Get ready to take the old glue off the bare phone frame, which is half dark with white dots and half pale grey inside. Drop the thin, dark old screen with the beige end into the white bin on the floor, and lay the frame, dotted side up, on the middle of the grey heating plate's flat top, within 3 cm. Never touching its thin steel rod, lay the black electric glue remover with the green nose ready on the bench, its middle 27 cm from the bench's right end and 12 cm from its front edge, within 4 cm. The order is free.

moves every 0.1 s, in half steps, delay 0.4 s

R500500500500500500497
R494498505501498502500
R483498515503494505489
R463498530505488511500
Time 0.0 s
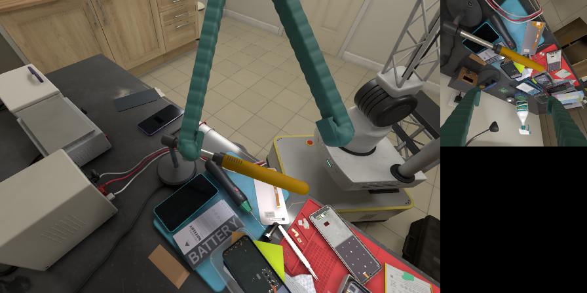C552 R516560292512561422599490507190e622450396

R448500544508482516479
R433498555509476520500
R425498562511474524480
R422498565511472524500
R422498565511472524489
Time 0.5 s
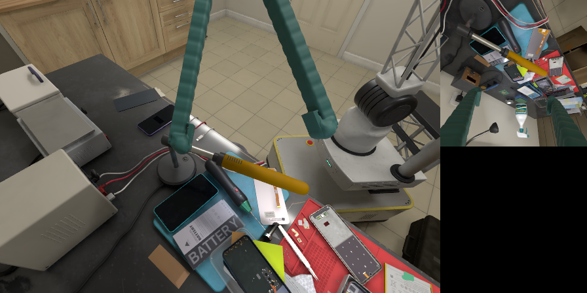C552 R509560298513565425599498515180e616451396

R420500564512474525500
R420498566512474525486
R420496566512474525500
R421500563512472525485
R426504559510472526500
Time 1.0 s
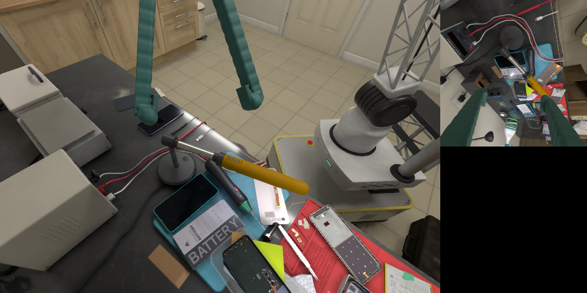C552 R489559315516575436590515540151e598457396

R426514554510474526486
R431524550512474525500
R436534543512474525486
R441548534512474525500
R446556530513474527486
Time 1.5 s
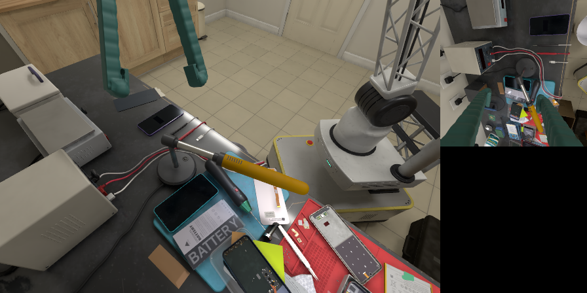C552 R469560332513584447572529563127e584463397

R448570522513474527500
R454580515513474527486
R458584513513474527500
R462580518514472529486
R461574525514474529500
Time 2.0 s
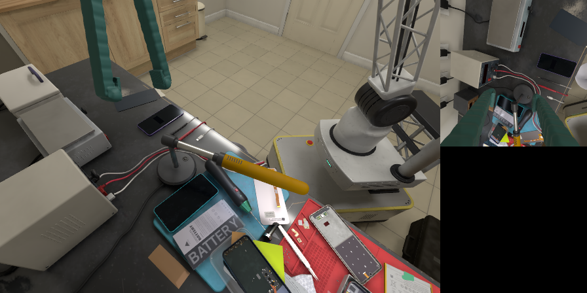C552 R455571341507590457549534580104e576467396

R462566533513474527486
R464554546513474527500
R464546556513474527486
R465532567514474529500
R465524576514474529486
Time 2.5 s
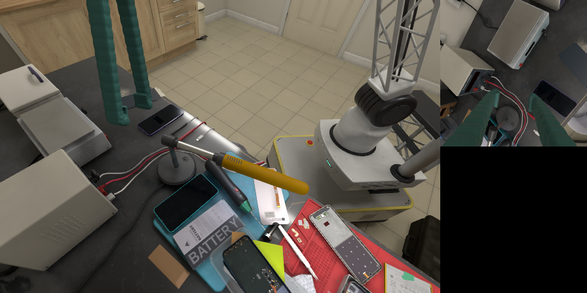C552 R443593347494594468516533593080e574468394

R467512586513474527500
R468508592515474526485
R468504597515474526500
R468500597515474526486
R466504598515474526500
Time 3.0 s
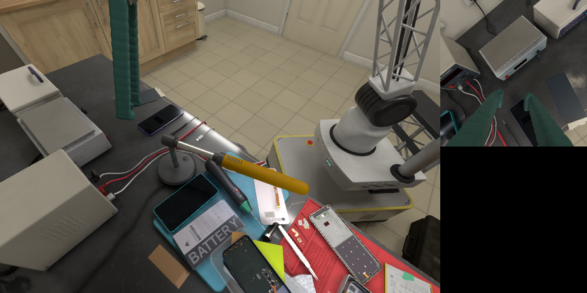C552 R434602366479594473485524596057e579465399

R466506593515474526492
R469522576512478521500
R472540553509486515500
R478550528507492510500
R487540510
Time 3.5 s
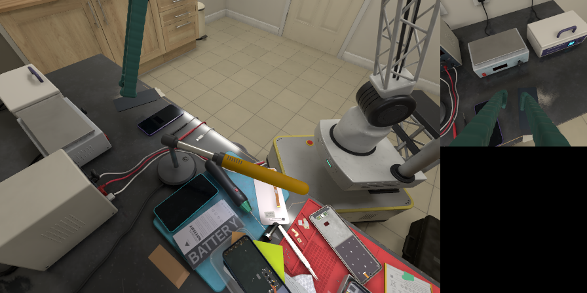C552 R426603389466591476460509591036e583463406

R496524500
hold
hold
R500500500
hold
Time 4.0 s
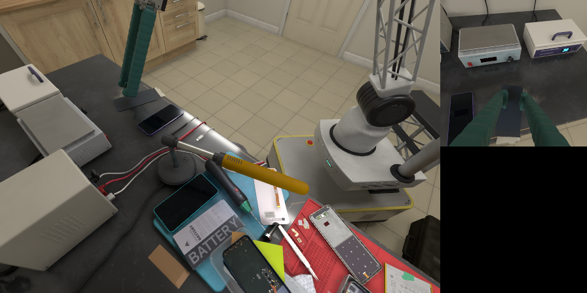C552 R420612399459588476450500587034e580465411

R499502498
R499510494
R499520489
R500524491500498500500
R501524493
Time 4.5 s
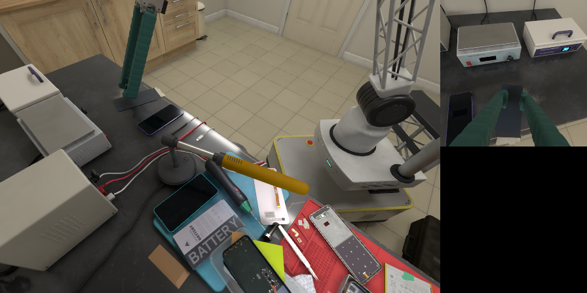C552 R420613398459588477451500587034e579465411

R501522497
R502518499
R508510507500494500500
R518508514500488500500
R532508525500480500500
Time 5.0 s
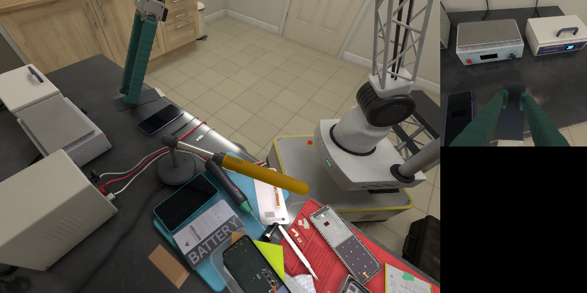C552 R420618396459588477450500587034e577466410

R539508532499474498500
R544508537499472498500
R540508534502472499500
R532508525502478499500
R521508517501484497500
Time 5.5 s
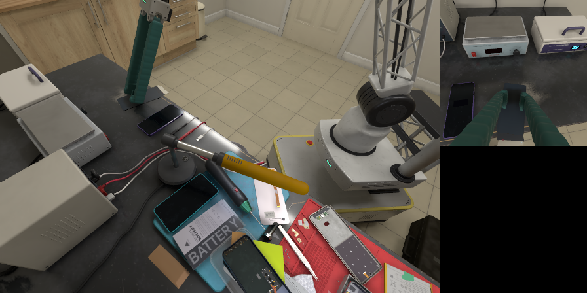C552 R426619401462588471439500580034e578466415

R512508507
hold
R503508501
hold
R503504501500500500540
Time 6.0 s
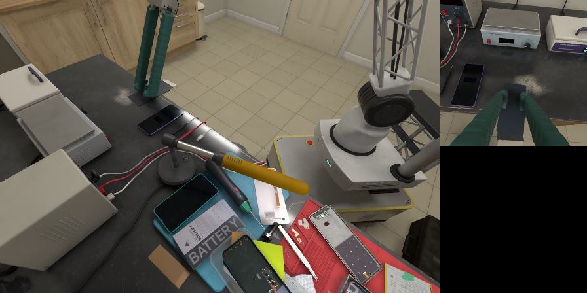C552 R432619406467588465427500569034e578466419

R504496503500500500540
R507488506502500499540
R513486514500500500540
R523488525500500500540
R529496533500500500540
R531498534500500500540
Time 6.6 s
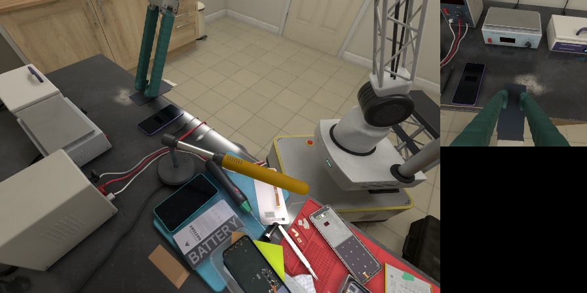C552 R433619406468588466427500568034e579466420

R531500534499500498533
R530502532
R524512524502500499500
R517520517
R509526509
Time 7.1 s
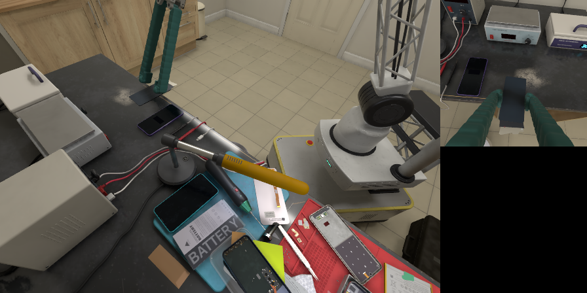C552 R439617414467588465427500569074e585463423

R504528505
R503528501
R500522500
R499512498
R500504500
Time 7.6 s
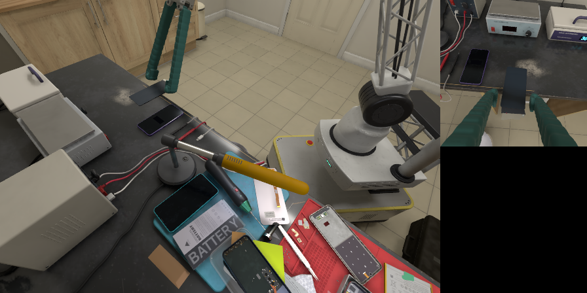C552 R444620418467588466427500569094e586463424

R500500500500502500474
hold
hold
hold
hold
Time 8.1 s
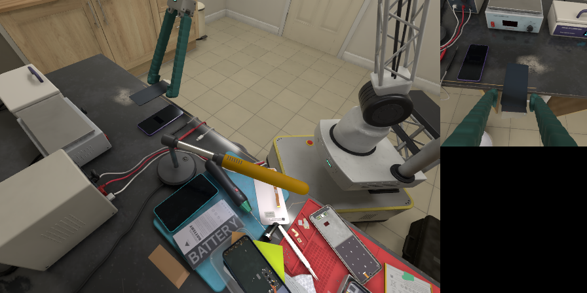C552 R444625418467588466427500569094e584464425

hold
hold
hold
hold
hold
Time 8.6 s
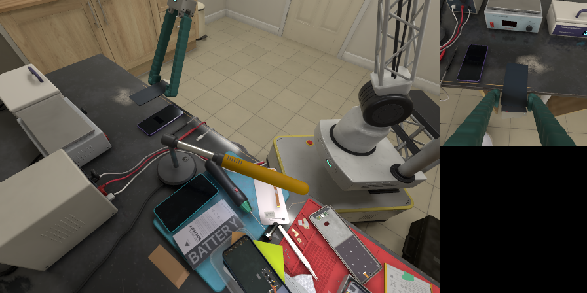C552 R444625418467588466428500569078e584464424

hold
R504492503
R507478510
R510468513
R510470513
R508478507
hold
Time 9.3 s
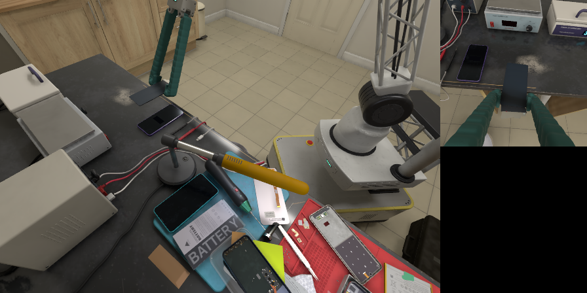C552 R445624419467588466428500569074e586463424

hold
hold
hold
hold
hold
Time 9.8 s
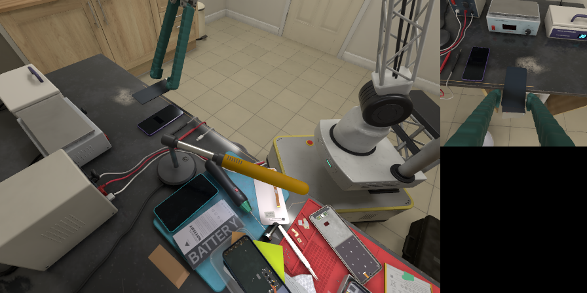C552 R447618421467588466428500569075e589462425

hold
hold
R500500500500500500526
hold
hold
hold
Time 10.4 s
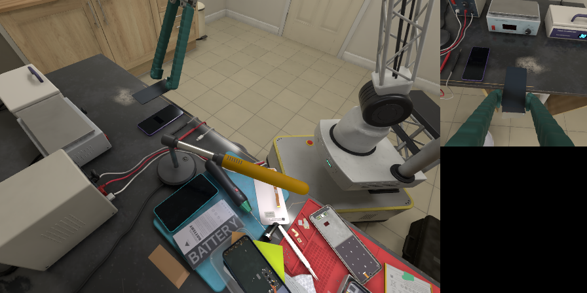C552 R447619421467588466428500569068e588462425

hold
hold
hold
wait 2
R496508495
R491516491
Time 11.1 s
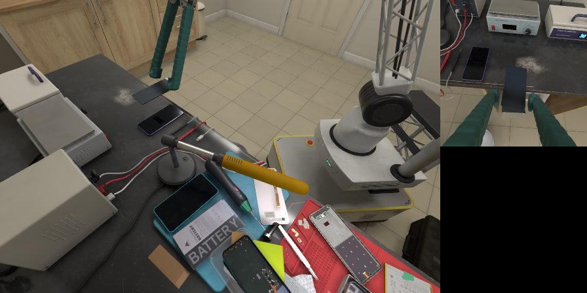C552 R447619421467588466428500569093e588462425

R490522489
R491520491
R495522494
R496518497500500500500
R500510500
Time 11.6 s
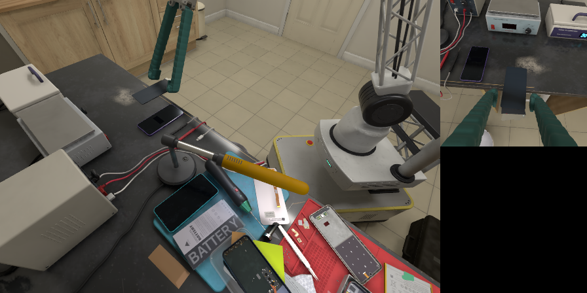C552 R445621420467588466428500569094e586463424

hold
hold
R500500500500500500473
hold
hold
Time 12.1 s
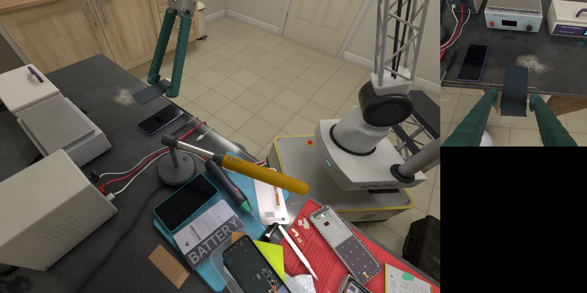C552 R444625419467588466428500569094e584464425

hold
hold
hold
hold
hold
hold
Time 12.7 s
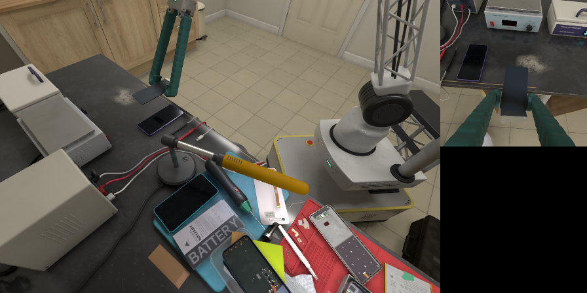C552 R444625419467588466428500569075e584464425

R500498500500500500504
hold
R500490500
R500482500
R499474498
R496474497
R496476495
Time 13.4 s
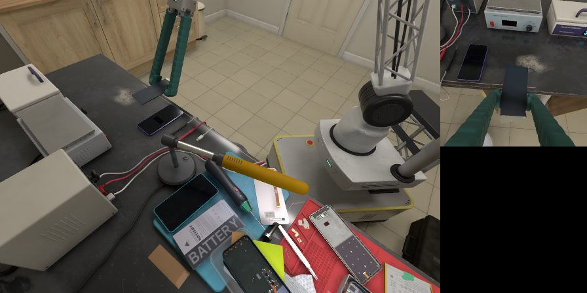C552 R444625419467588466428500569074e584464425

R496482495
R498490496
hold
hold
R501498502
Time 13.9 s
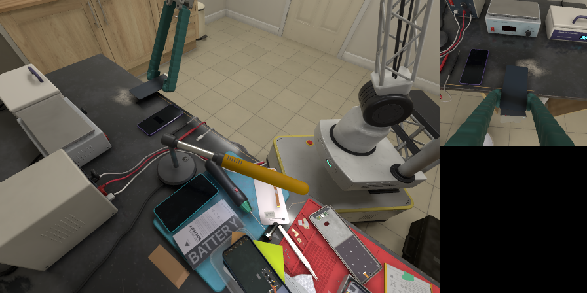C552 R444618418468588466428500569074e586463423

R511492508503500501500
R526484517508502503500
R547470529518504505500
R566466538525506506500
R584466547530506508500
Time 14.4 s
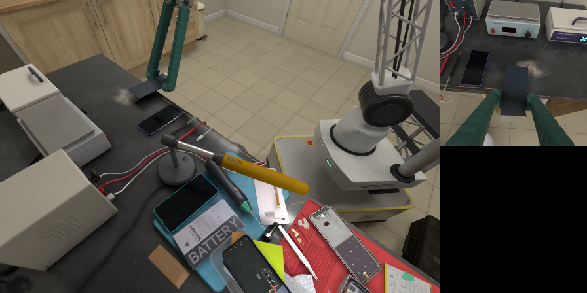C552 R444618418467588466428500569074e587463423

R594478551535504508500
R598500549536502507500
R596528541537502505500
R585558531532498503500
R571578520526494499500
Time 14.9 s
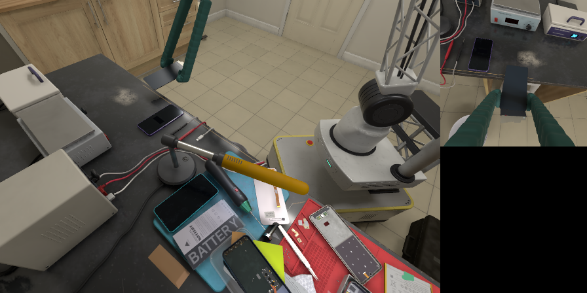C552 R462610429459590486431479570074e614452415

R555598510520492495500
R546602503514490493500
R539608497510490493500
R534608497506490493500
R533608496504492494500
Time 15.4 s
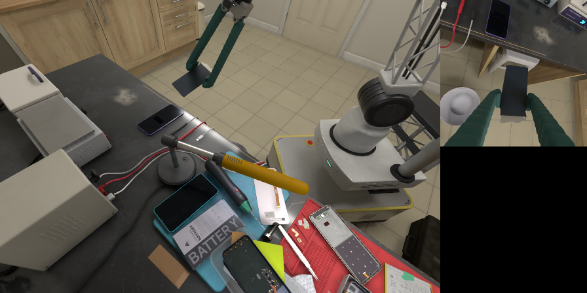C552 R483626436455589508431460560074e626449409

R533610496503492492500
R530610493499490494500
R529604495497492495500
R523574498497496495500
R514544496498498496500
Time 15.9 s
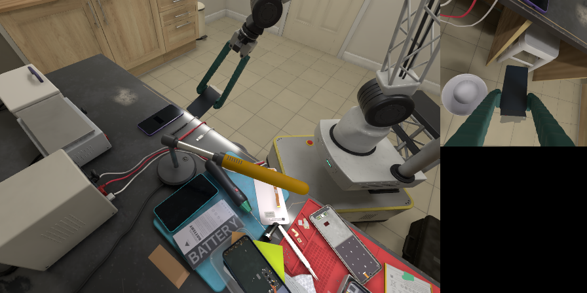C552 R492655435459591510424460551074e608454412

R507524497498498496500
R507524497496498497500
R507524497
R508524498497498499500
R508526498496498497500
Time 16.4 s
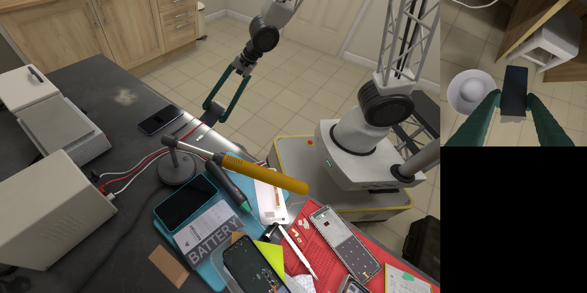C552 R497672434462592507420464548074e593459416

R508526498
R512540497495498498500
R521568497492498497500
R529598495487496495500
R534608493484498494500
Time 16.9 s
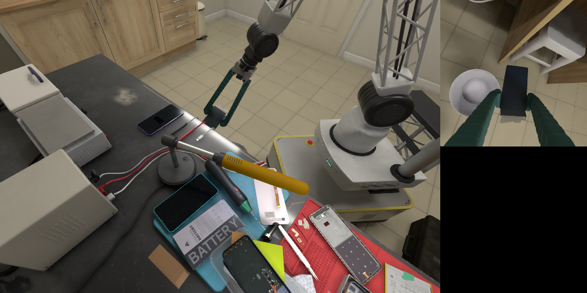C552 R499679434464593504419466548074e586462419

R540608492481500493500
R545604492479502492500
R549602492477504493500
R553596491474506492500
R556590492474508492500
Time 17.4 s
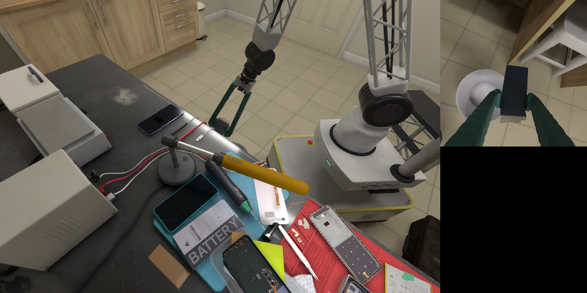C552 R505700432467594494417474549074e569473429

R556582492474510492500
R549570492475510494500
R538550496482506495500
R523530498489504496500
hold
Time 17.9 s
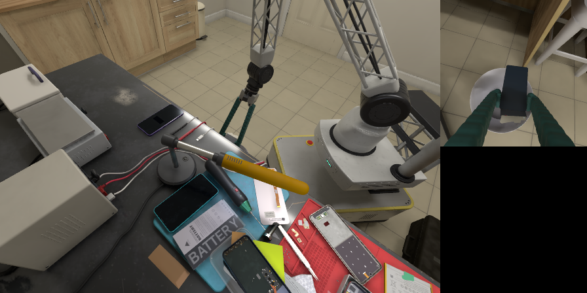C552 R519725430472593475419491558074e548496455

R502502499
hold
hold
R500500500500500500520
hold
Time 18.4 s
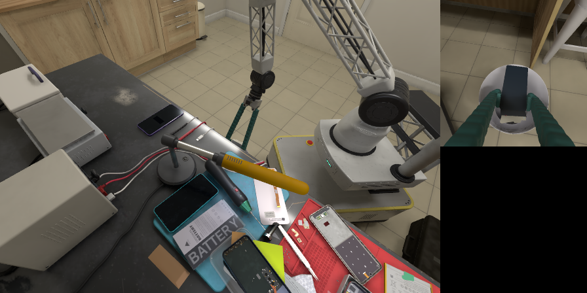C552 R526735429473590466422500562074e541512473

hold
hold
hold
hold
hold
hold
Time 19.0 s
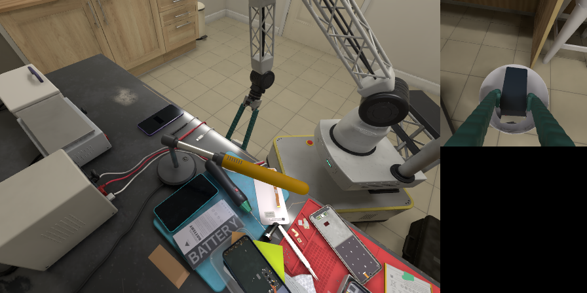C552 R526735429473590466422500562079e541512472

hold
R504486494500498500500
R507468486500496500500
R511444475500492500500
R513426465500488500500
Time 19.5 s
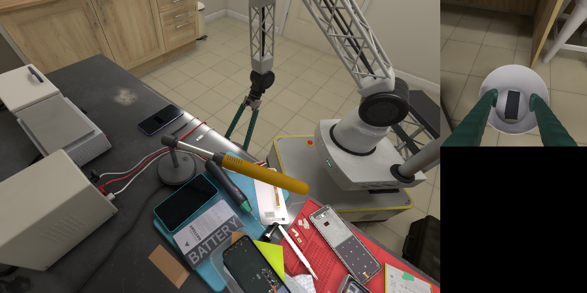C552 R526735429473590466422500562094e541512473

R515410457500486500500
R518402454498484501500
R518400454498484501500
R517400452497484499500
R517400452497484499500
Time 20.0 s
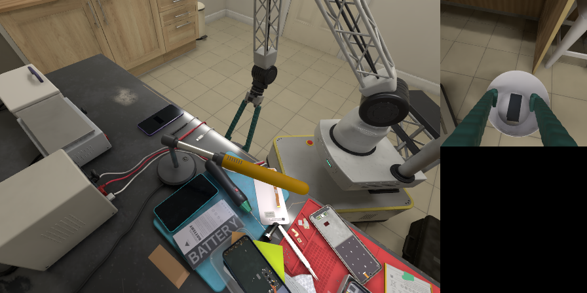C552 R528724424475590465418499558094e548501465

R520400453497482499500
R520400453497482499500
R517400452497484499500
R517400452497484499500
R519400451497484499500
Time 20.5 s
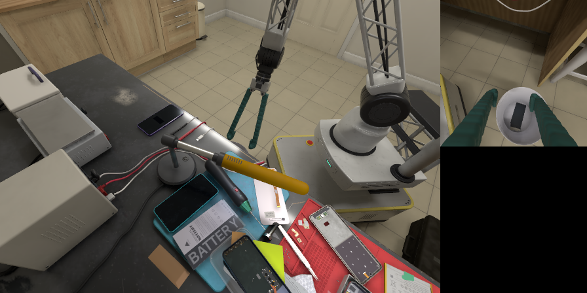C552 R532695411479590462411498545094e577471440

R520398453496484500500
R518398454496484500500
R518400454496482500500
R517400452497482499500
R518400449496484497500
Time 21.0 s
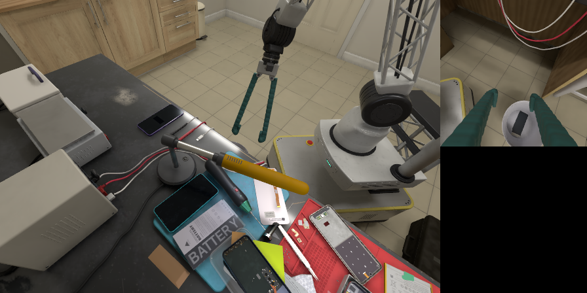C552 R537668398485591461405498532094e607454421

R519400447495484498500
R522404443496482500500
R524408438496482500500
R527416430496482500500
R531422424493482499500
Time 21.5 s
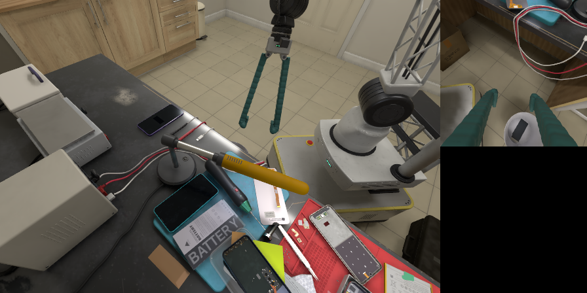C552 R542644387490591460402498519094e631448410

R534430416493480499500
R536440412493480499500
R539450404493482499500
R542458401493482499500
R542470401493482499500
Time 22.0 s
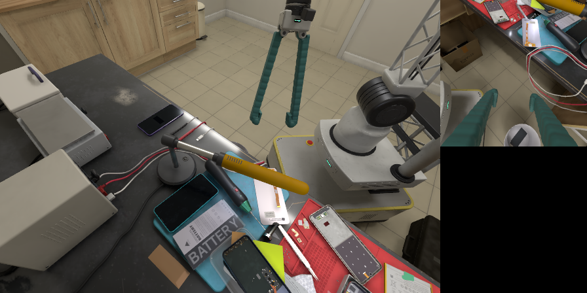C552 R549619368496591459400497503094e657445403

R543478403493482499500
R544486405492484497500
R544492405492486497500
R543498403492486497500
R545498402493484499500
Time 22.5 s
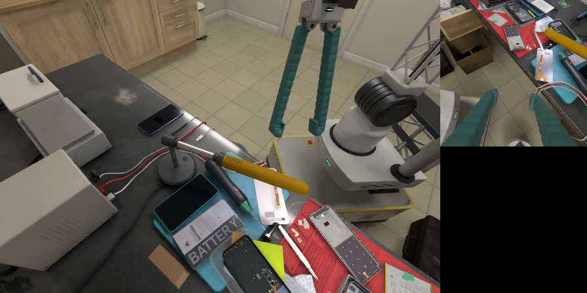C552 R559608346502592460401497488094e666445403

R542500401493484499500
R544498400492486497500
R542498396492484497500
R534496394492484497500
R514494392492482497500
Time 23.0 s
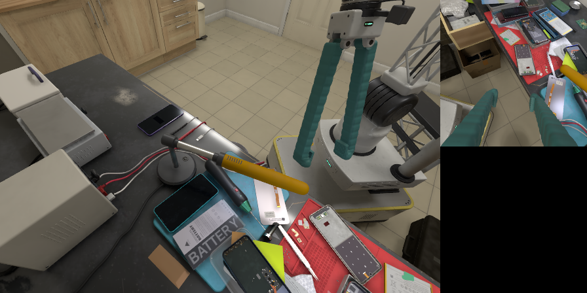C552 R570606322507592461403497475094e666445405

R482492396492482497500
R460504406494484496500
R464534428494490496500
R480556452
R493550475493498499500
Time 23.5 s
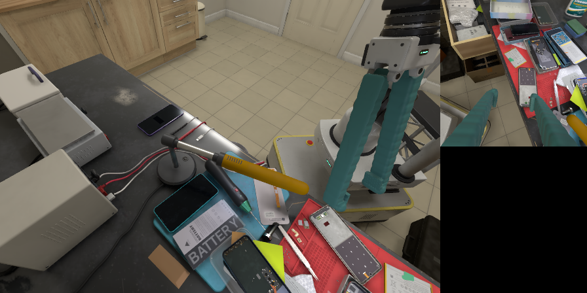C552 R578605295512592463408496461094e657445400

R499536489
hold
hold
hold
R500508500500500500496
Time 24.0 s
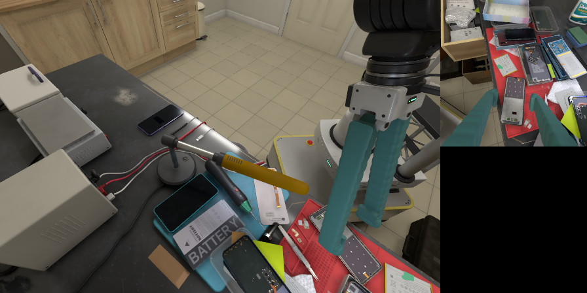C552 R572613279518591462412498453094e638448385

R500516500
R500520500
R499518503
R499518503
R500516500
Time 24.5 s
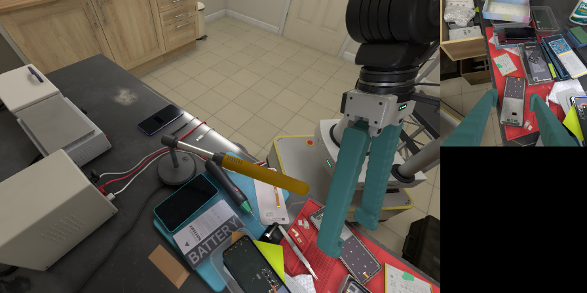C552 R572615279517591461412497453094e638448385

R502510499
hold
hold
R500504500498500501474
hold
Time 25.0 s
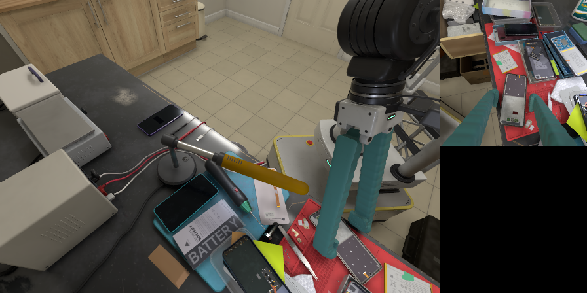C552 R572620279518591461412497453090e635448383

hold
R502504499501500502500
R499506498
hold
hold
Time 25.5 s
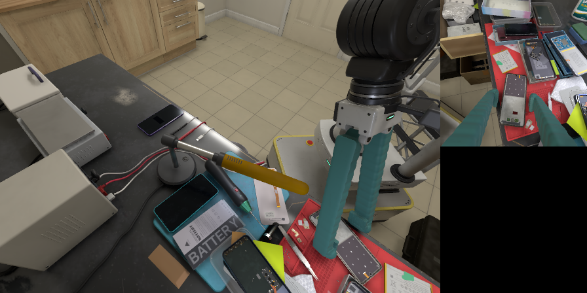C552 R572620279518590461412497453088e635448383

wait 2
R501506497500500500504
R501504497
R499494498
R499480498497500499500
R500464500
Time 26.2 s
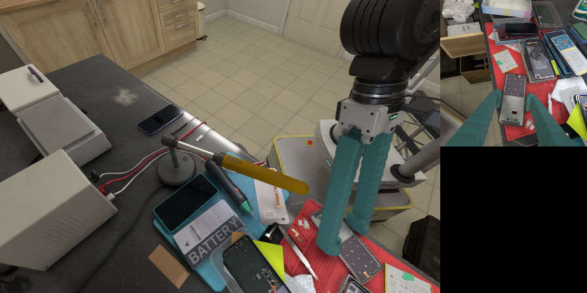C552 R572619279517591462412497453071e636448384

R500454500
R500458500
R500468500
R500486500
R500496500
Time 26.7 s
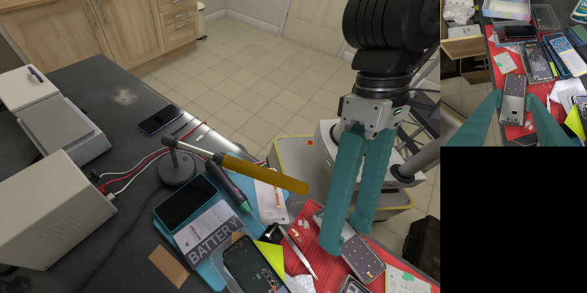C552 R572616279517591461412497453071e638448385

hold
hold
R499488503496504502500
R496474506494508505500
R492456511486516509500
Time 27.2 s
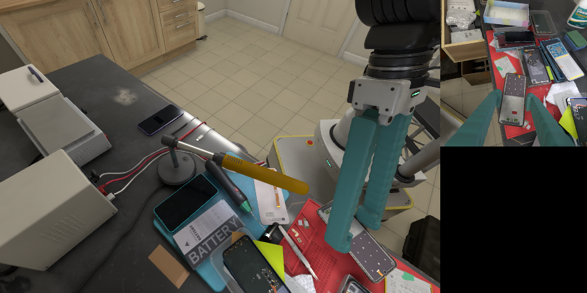C552 R572609279517591461412497453071e641447387

R488444512484520512500
R488430517480524514500
R486426518479526516500
R483424521477528517500
R479426521479528516500
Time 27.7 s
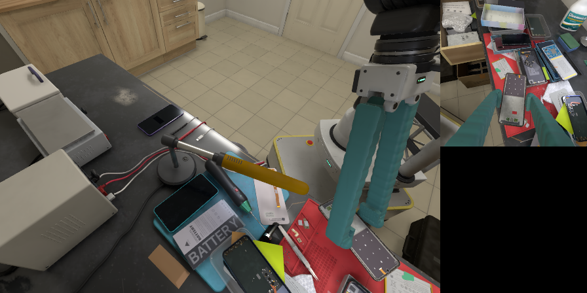C552 R571603280510588454408490461071e652446397

R473428523478528515500
R468432526480530514500
R463438529480532514500
R457444531482532513500
R450452534483534510500
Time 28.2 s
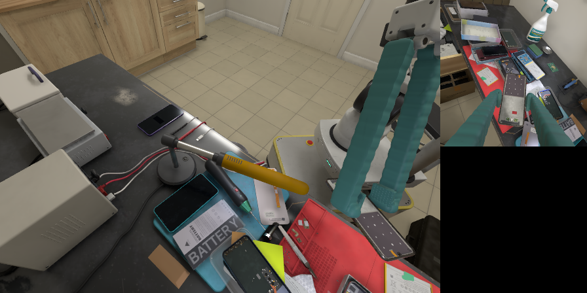C552 R566583285486577438405472487071e680447416

R443458538484534508500
R432466543484536508500
R426474545486538507500
R416486548489540505500
R409494551492540502500
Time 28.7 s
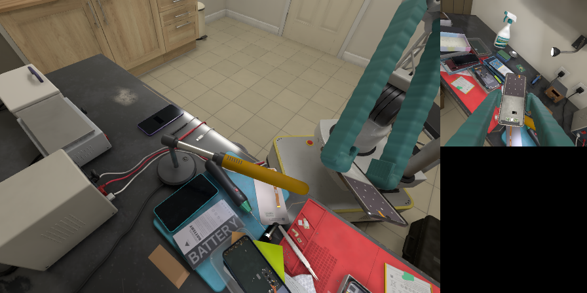C552 R555568293461563433409464520071e698451425

R405502551493540499500
R402504555493540499500
R399506554495540498500
R397506555496542500500
R399506554496542497500
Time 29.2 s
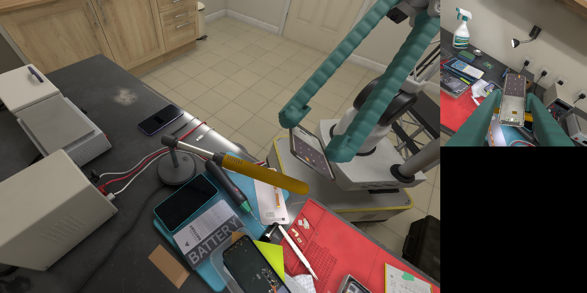C552 R536563305440555441420465549071e700451426

R401504553498542496500
R403504552500540496500
R403504552500540496500
R401504548497540495500
R401506544497540495500
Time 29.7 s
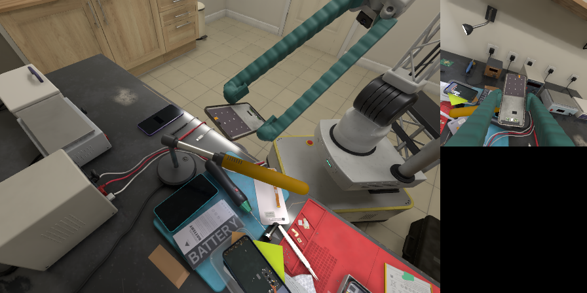C552 R507565321424554464443472577071e683447416

R401510538499540494500
R400512536499540494500
R399516530499540494500
R399518525499538494500
R399520521497538493500
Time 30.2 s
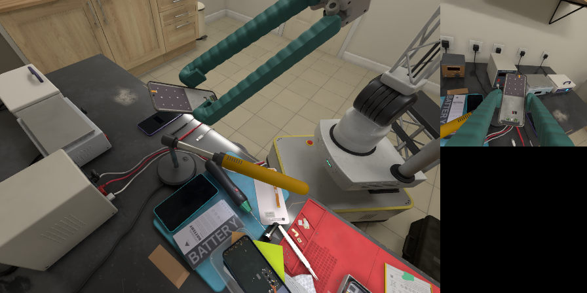C552 R482567334420560490471477593071e661445403

R398522519497538493500
R399524514497536493500
R398528508495534494500
R401530505492534493500
R402532504492534493500
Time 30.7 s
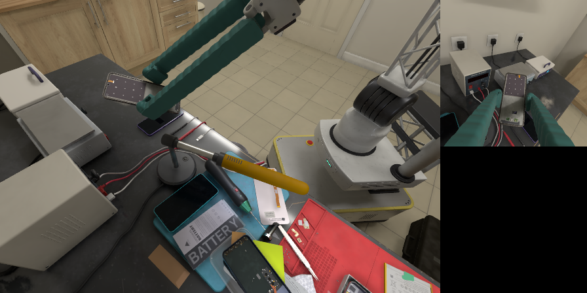C552 R457572342428568514502481598071e630449385

R403530501492532493500
R403532501490530493500
R404530503489530494500
R405532500487530495500
R405530500485528496500
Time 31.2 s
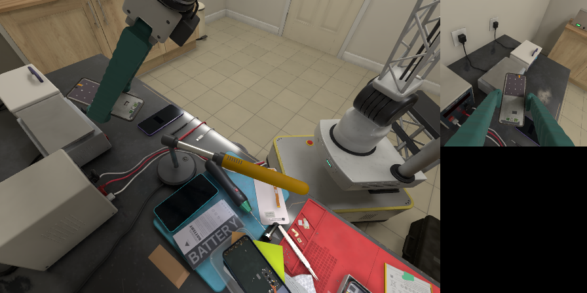C552 R433579344442576529529486595071e602458371

R406532502484524494500
R414528500482520495500
R428528501485518496500
R449524500488514499500
R469524499494508501500
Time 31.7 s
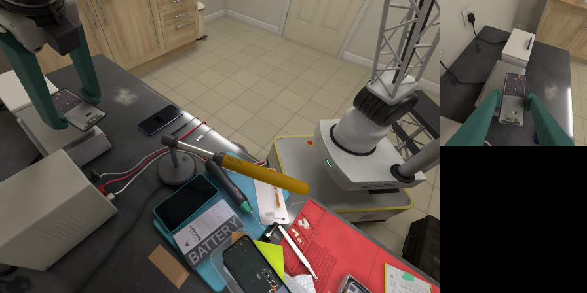C552 R406588344461586533555493583071e561482360

R487520500
R494520501499500503500
R498518501
R500508500498500501500
R500500500
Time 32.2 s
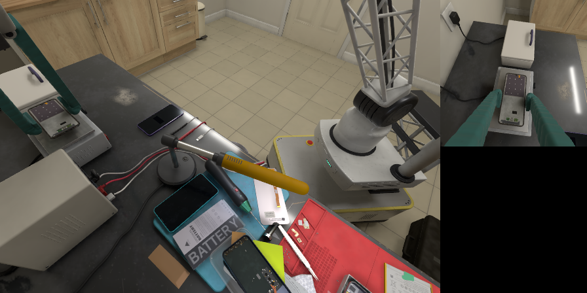C552 R392595344469591529565499576071e545495360

hold
hold
R500500500500500500519
hold
hold
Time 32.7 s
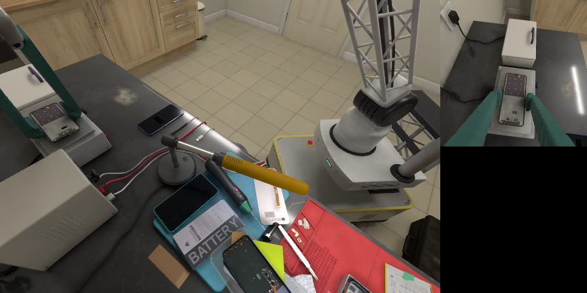C552 R391598344468590528566500575071e546495360

hold
hold
hold
hold
hold
hold
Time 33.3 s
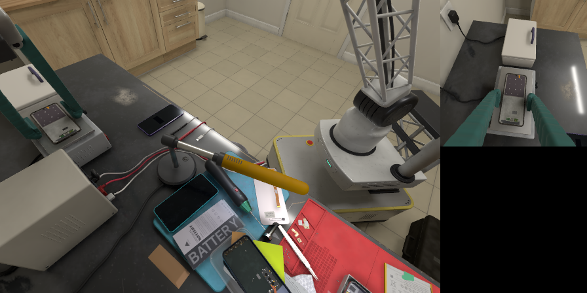C552 R391598344468591528566500575081e545495360

hold
R501484502
R505468502
R520450504495498504500
R534446506493498508495
R549446510487498510500
R555466510485498511500
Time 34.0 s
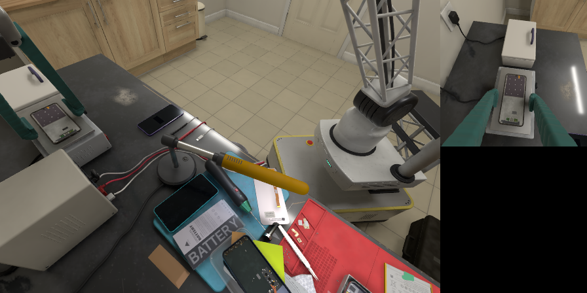C552 R391596345468591528566500575090e545495360

R561470513484498512500
R567470511481496511493
R573468514477496508500
R580464516475496507497
R585464516471494505500
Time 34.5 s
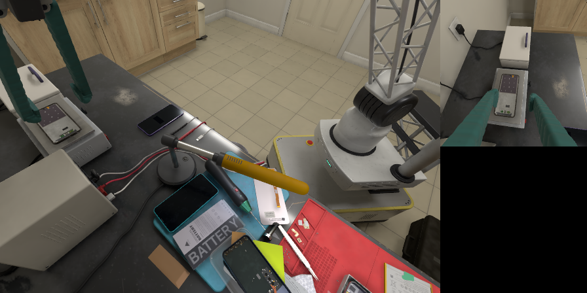C552 R402585346459589520564512576086e563479368

R593466514468492502496
R597470514463492497500
R601478508462492494497
R599486504464492488500
R598494501464492484497
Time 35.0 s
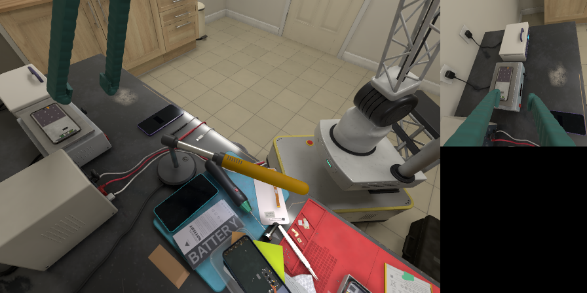C552 R425575350450586496558537573075e600457387

R596502497467492480500
R594508494469490477497
R592514488472488473500
R592520488473488471497
R593524485476488467500
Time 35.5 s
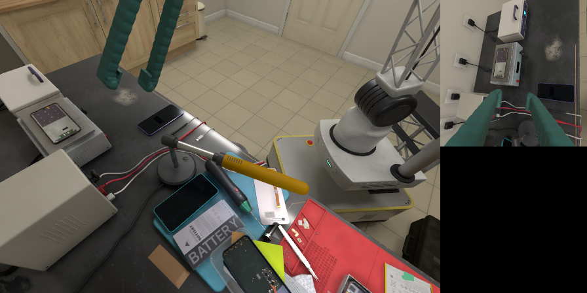C552 R452572351456583466557555561069e621450399

R590526484479488464497
R587528484484488461500
R583530483487488462500
R574536479490486460500
R564544472492486460495
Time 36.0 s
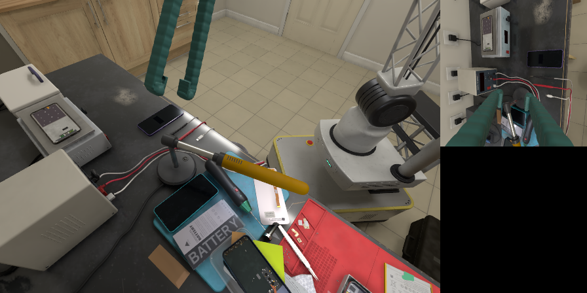C552 R476578348479580444565554553060e620450404

R547556465497486460500
R537562461502486462497
R527566454505486463500
R520564449503488468500
R513562443500494480500
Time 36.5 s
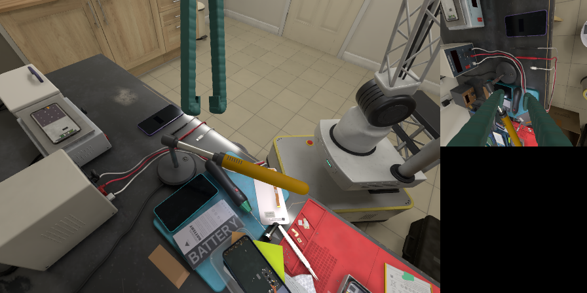C552 R494588342509578438575536556055e602455404

R507552444
R504536456
R501524469
R500510487
hold
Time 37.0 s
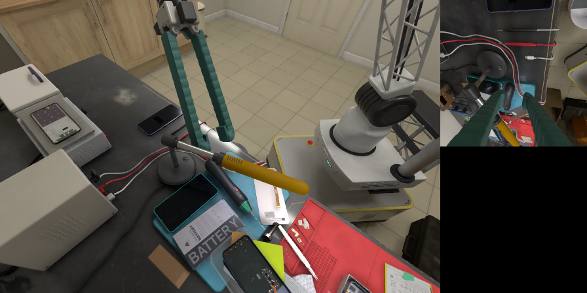C552 R499604328531575441576518562053e580465398

hold
R500500500500500500500
R499502498
R499510489500504500500
R500516482500506500500
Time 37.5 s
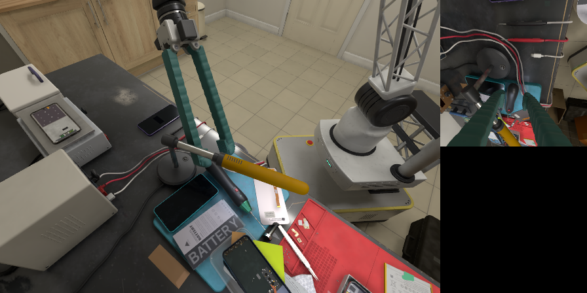C552 R499607324530575441576518562053e578466396

R504518480500506500500
R503518483
R504516485
R506516489
R504510494
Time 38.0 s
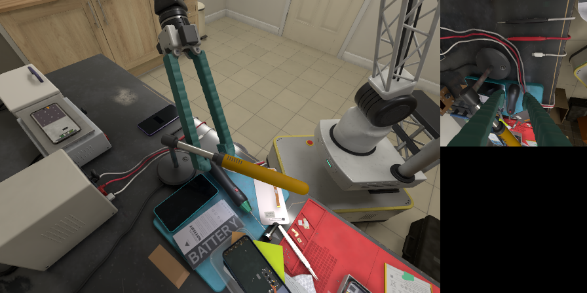C552 R499610322529575440578518560053e578466395

hold
hold
R500498500500500500467
hold
hold
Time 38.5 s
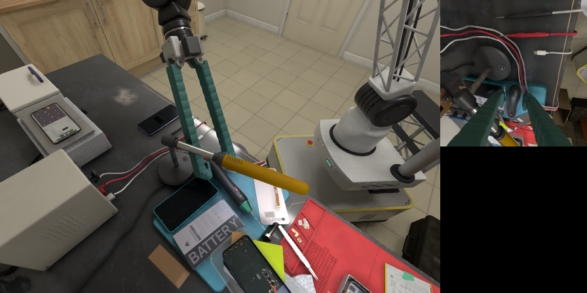C552 R499613319528575440579518559053e578466394

hold
hold
hold
hold
hold
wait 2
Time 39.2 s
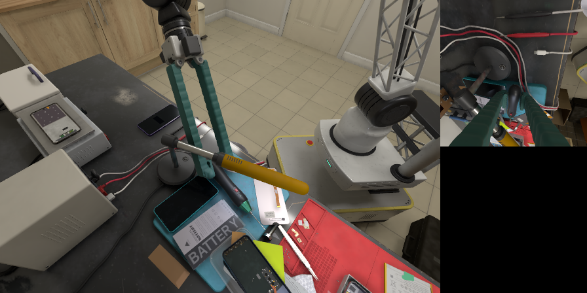C552 R499613319528575440579518559036e578466394

R501498502
R504488503
R505478506
R507472514
R508472523500500500500
R512474536
R516480543
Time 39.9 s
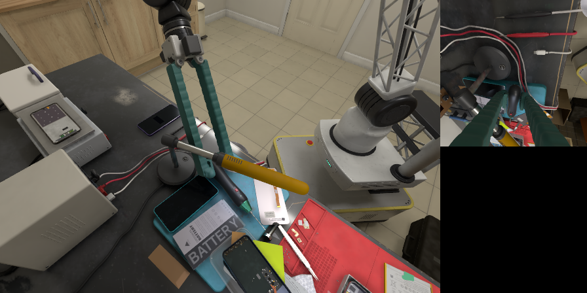C552 R500612319528575440579518559035e579466394

R514486540
R511490528
R506494513
hold
hold
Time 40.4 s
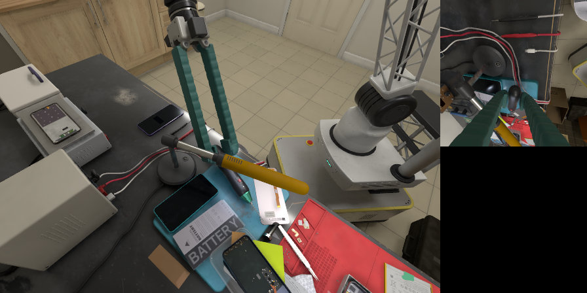C552 R503606326527575439579519559035e585462398

R495492513500504500500
R492482530498510501500
R486472551496518502500
R480466567496524500500
R473462583497528499500
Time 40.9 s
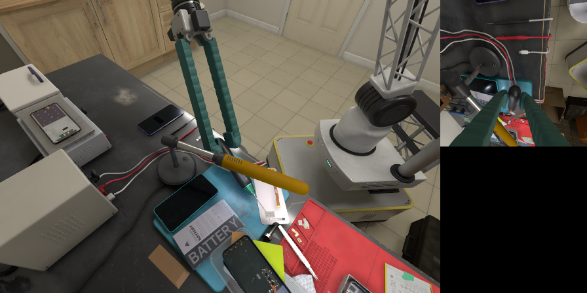C552 R504605330528575440579518559035e586462399

R465462591500532500500
R457466593500534500500
R450470592498534501500
R443478591498534501500
R438482589498534501500
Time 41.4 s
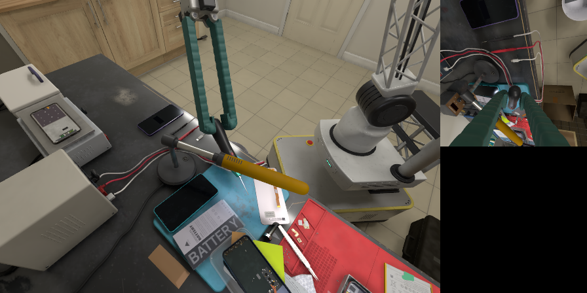C552 R499597347515573433589520541035e597457409

R434490586498534501500
R429496584498534501500
R425500581499534503500
R425502579499534503500
R424502578499534503500
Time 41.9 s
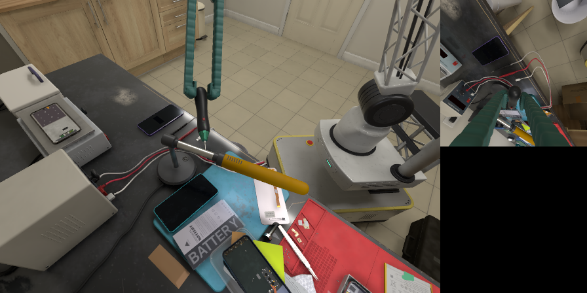C552 R485590371493570429597521511035e602456418

R422504578498534501500
R423504580498534501500
R423506580499534503500
R422504578499536503500
R420504575499536503500
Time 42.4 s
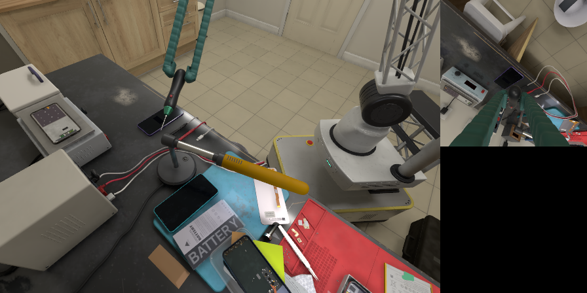C552 R465591392472568432596521481035e601457425

R418508569499538503500
R412514563497538504500
R407520550497540504500
R404526536497540504500
R401532520499540503500
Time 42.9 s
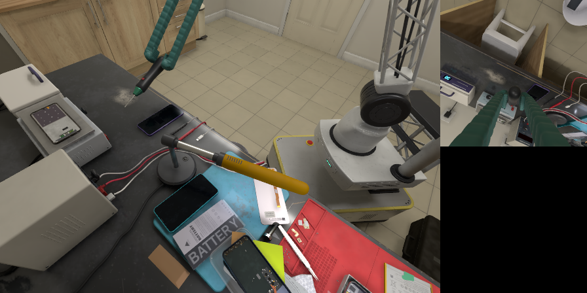C552 R447592411455567441588520456035e598459430

R402538508499538503500
R411538493497534504500
R424534485497530504500
R446526483499522503500
R465518486499514503500
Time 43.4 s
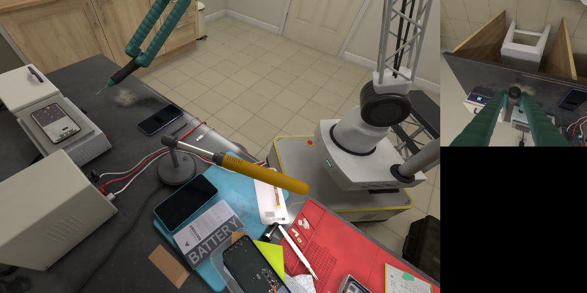C552 R423598424437565457568519429035e591462430

R482508491
R493504494500502500500
hold
hold
R500500500
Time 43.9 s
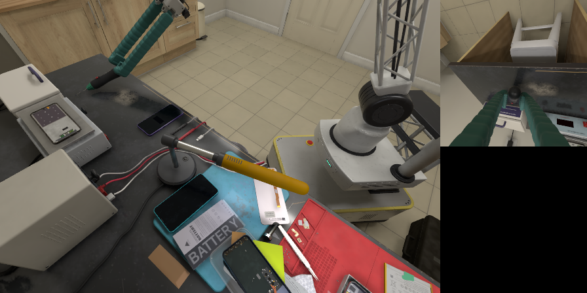C552 R405606422428563471549518415035e582465424

hold
R500504500
R502512499
R502520499
R503522501
R503524501
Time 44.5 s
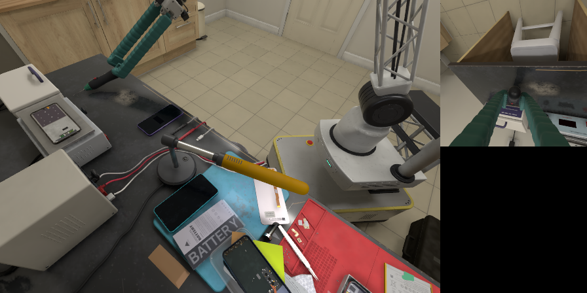C552 R405606422428563472549518415035e582465424

R503522501
R503522501
R503520501
R500516500
R500508500
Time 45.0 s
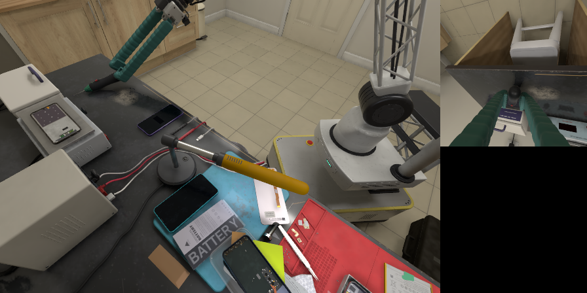C552 R405611422427563472549518415035e580466425

hold
hold
R500500500500500500521
hold
hold
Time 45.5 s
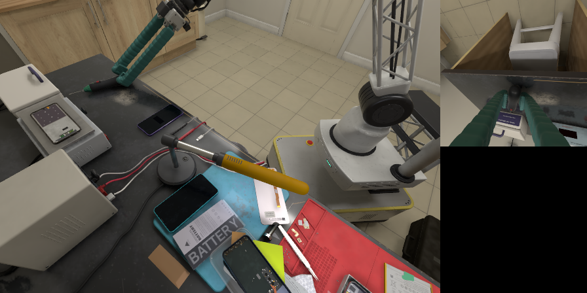C552 R406615422428563472549518415035e578467426

hold
hold
hold
hold
hold
R502496499
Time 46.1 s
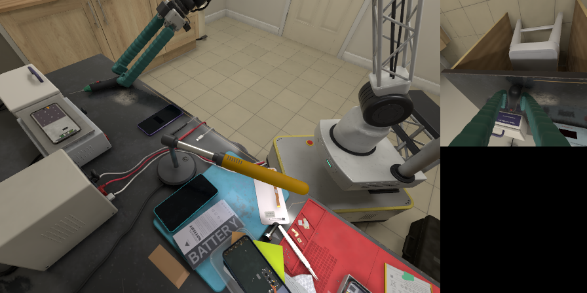C552 R406615422427563472549518415044e578467426

R505484502
R513472505500500500508
R519458509
R524448509500500500529
R532428512
R537412514500500500540
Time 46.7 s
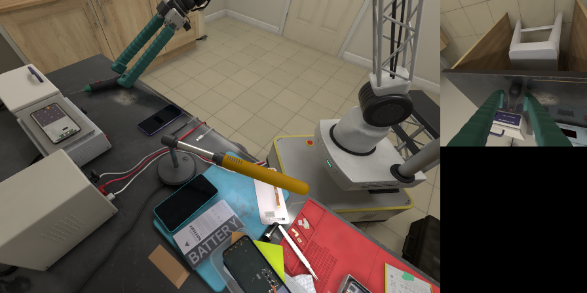C552 R406613422427563472549518415056e580466425

R540408514500500500537
R535420514501500497535
R527440511
R519460507
R509482505
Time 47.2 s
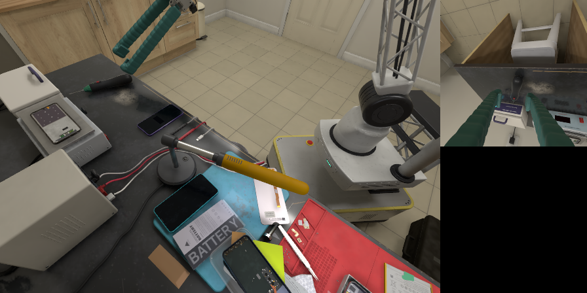C552 R413598425427562472549518415075e592460424

R503492501
hold
hold
hold
hold
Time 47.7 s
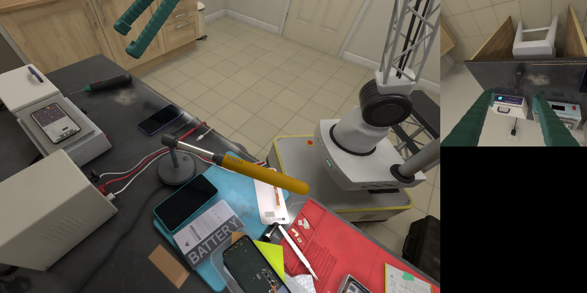C552 R420584428428563472549518415110e604456422

hold
hold
hold
hold
hold
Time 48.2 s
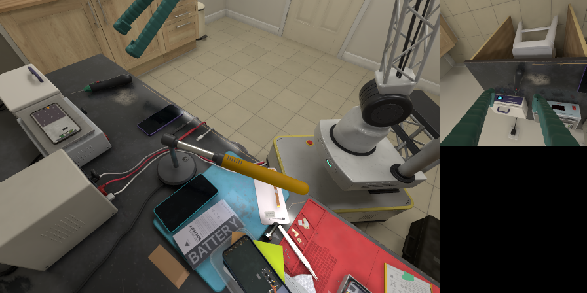C552 R420584428428563472549518415110e604456422

hold
hold
hold
hold
hold
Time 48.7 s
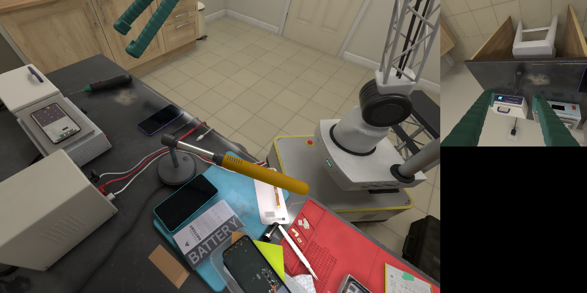C552 R420584428428563472549518415110e604456422

done
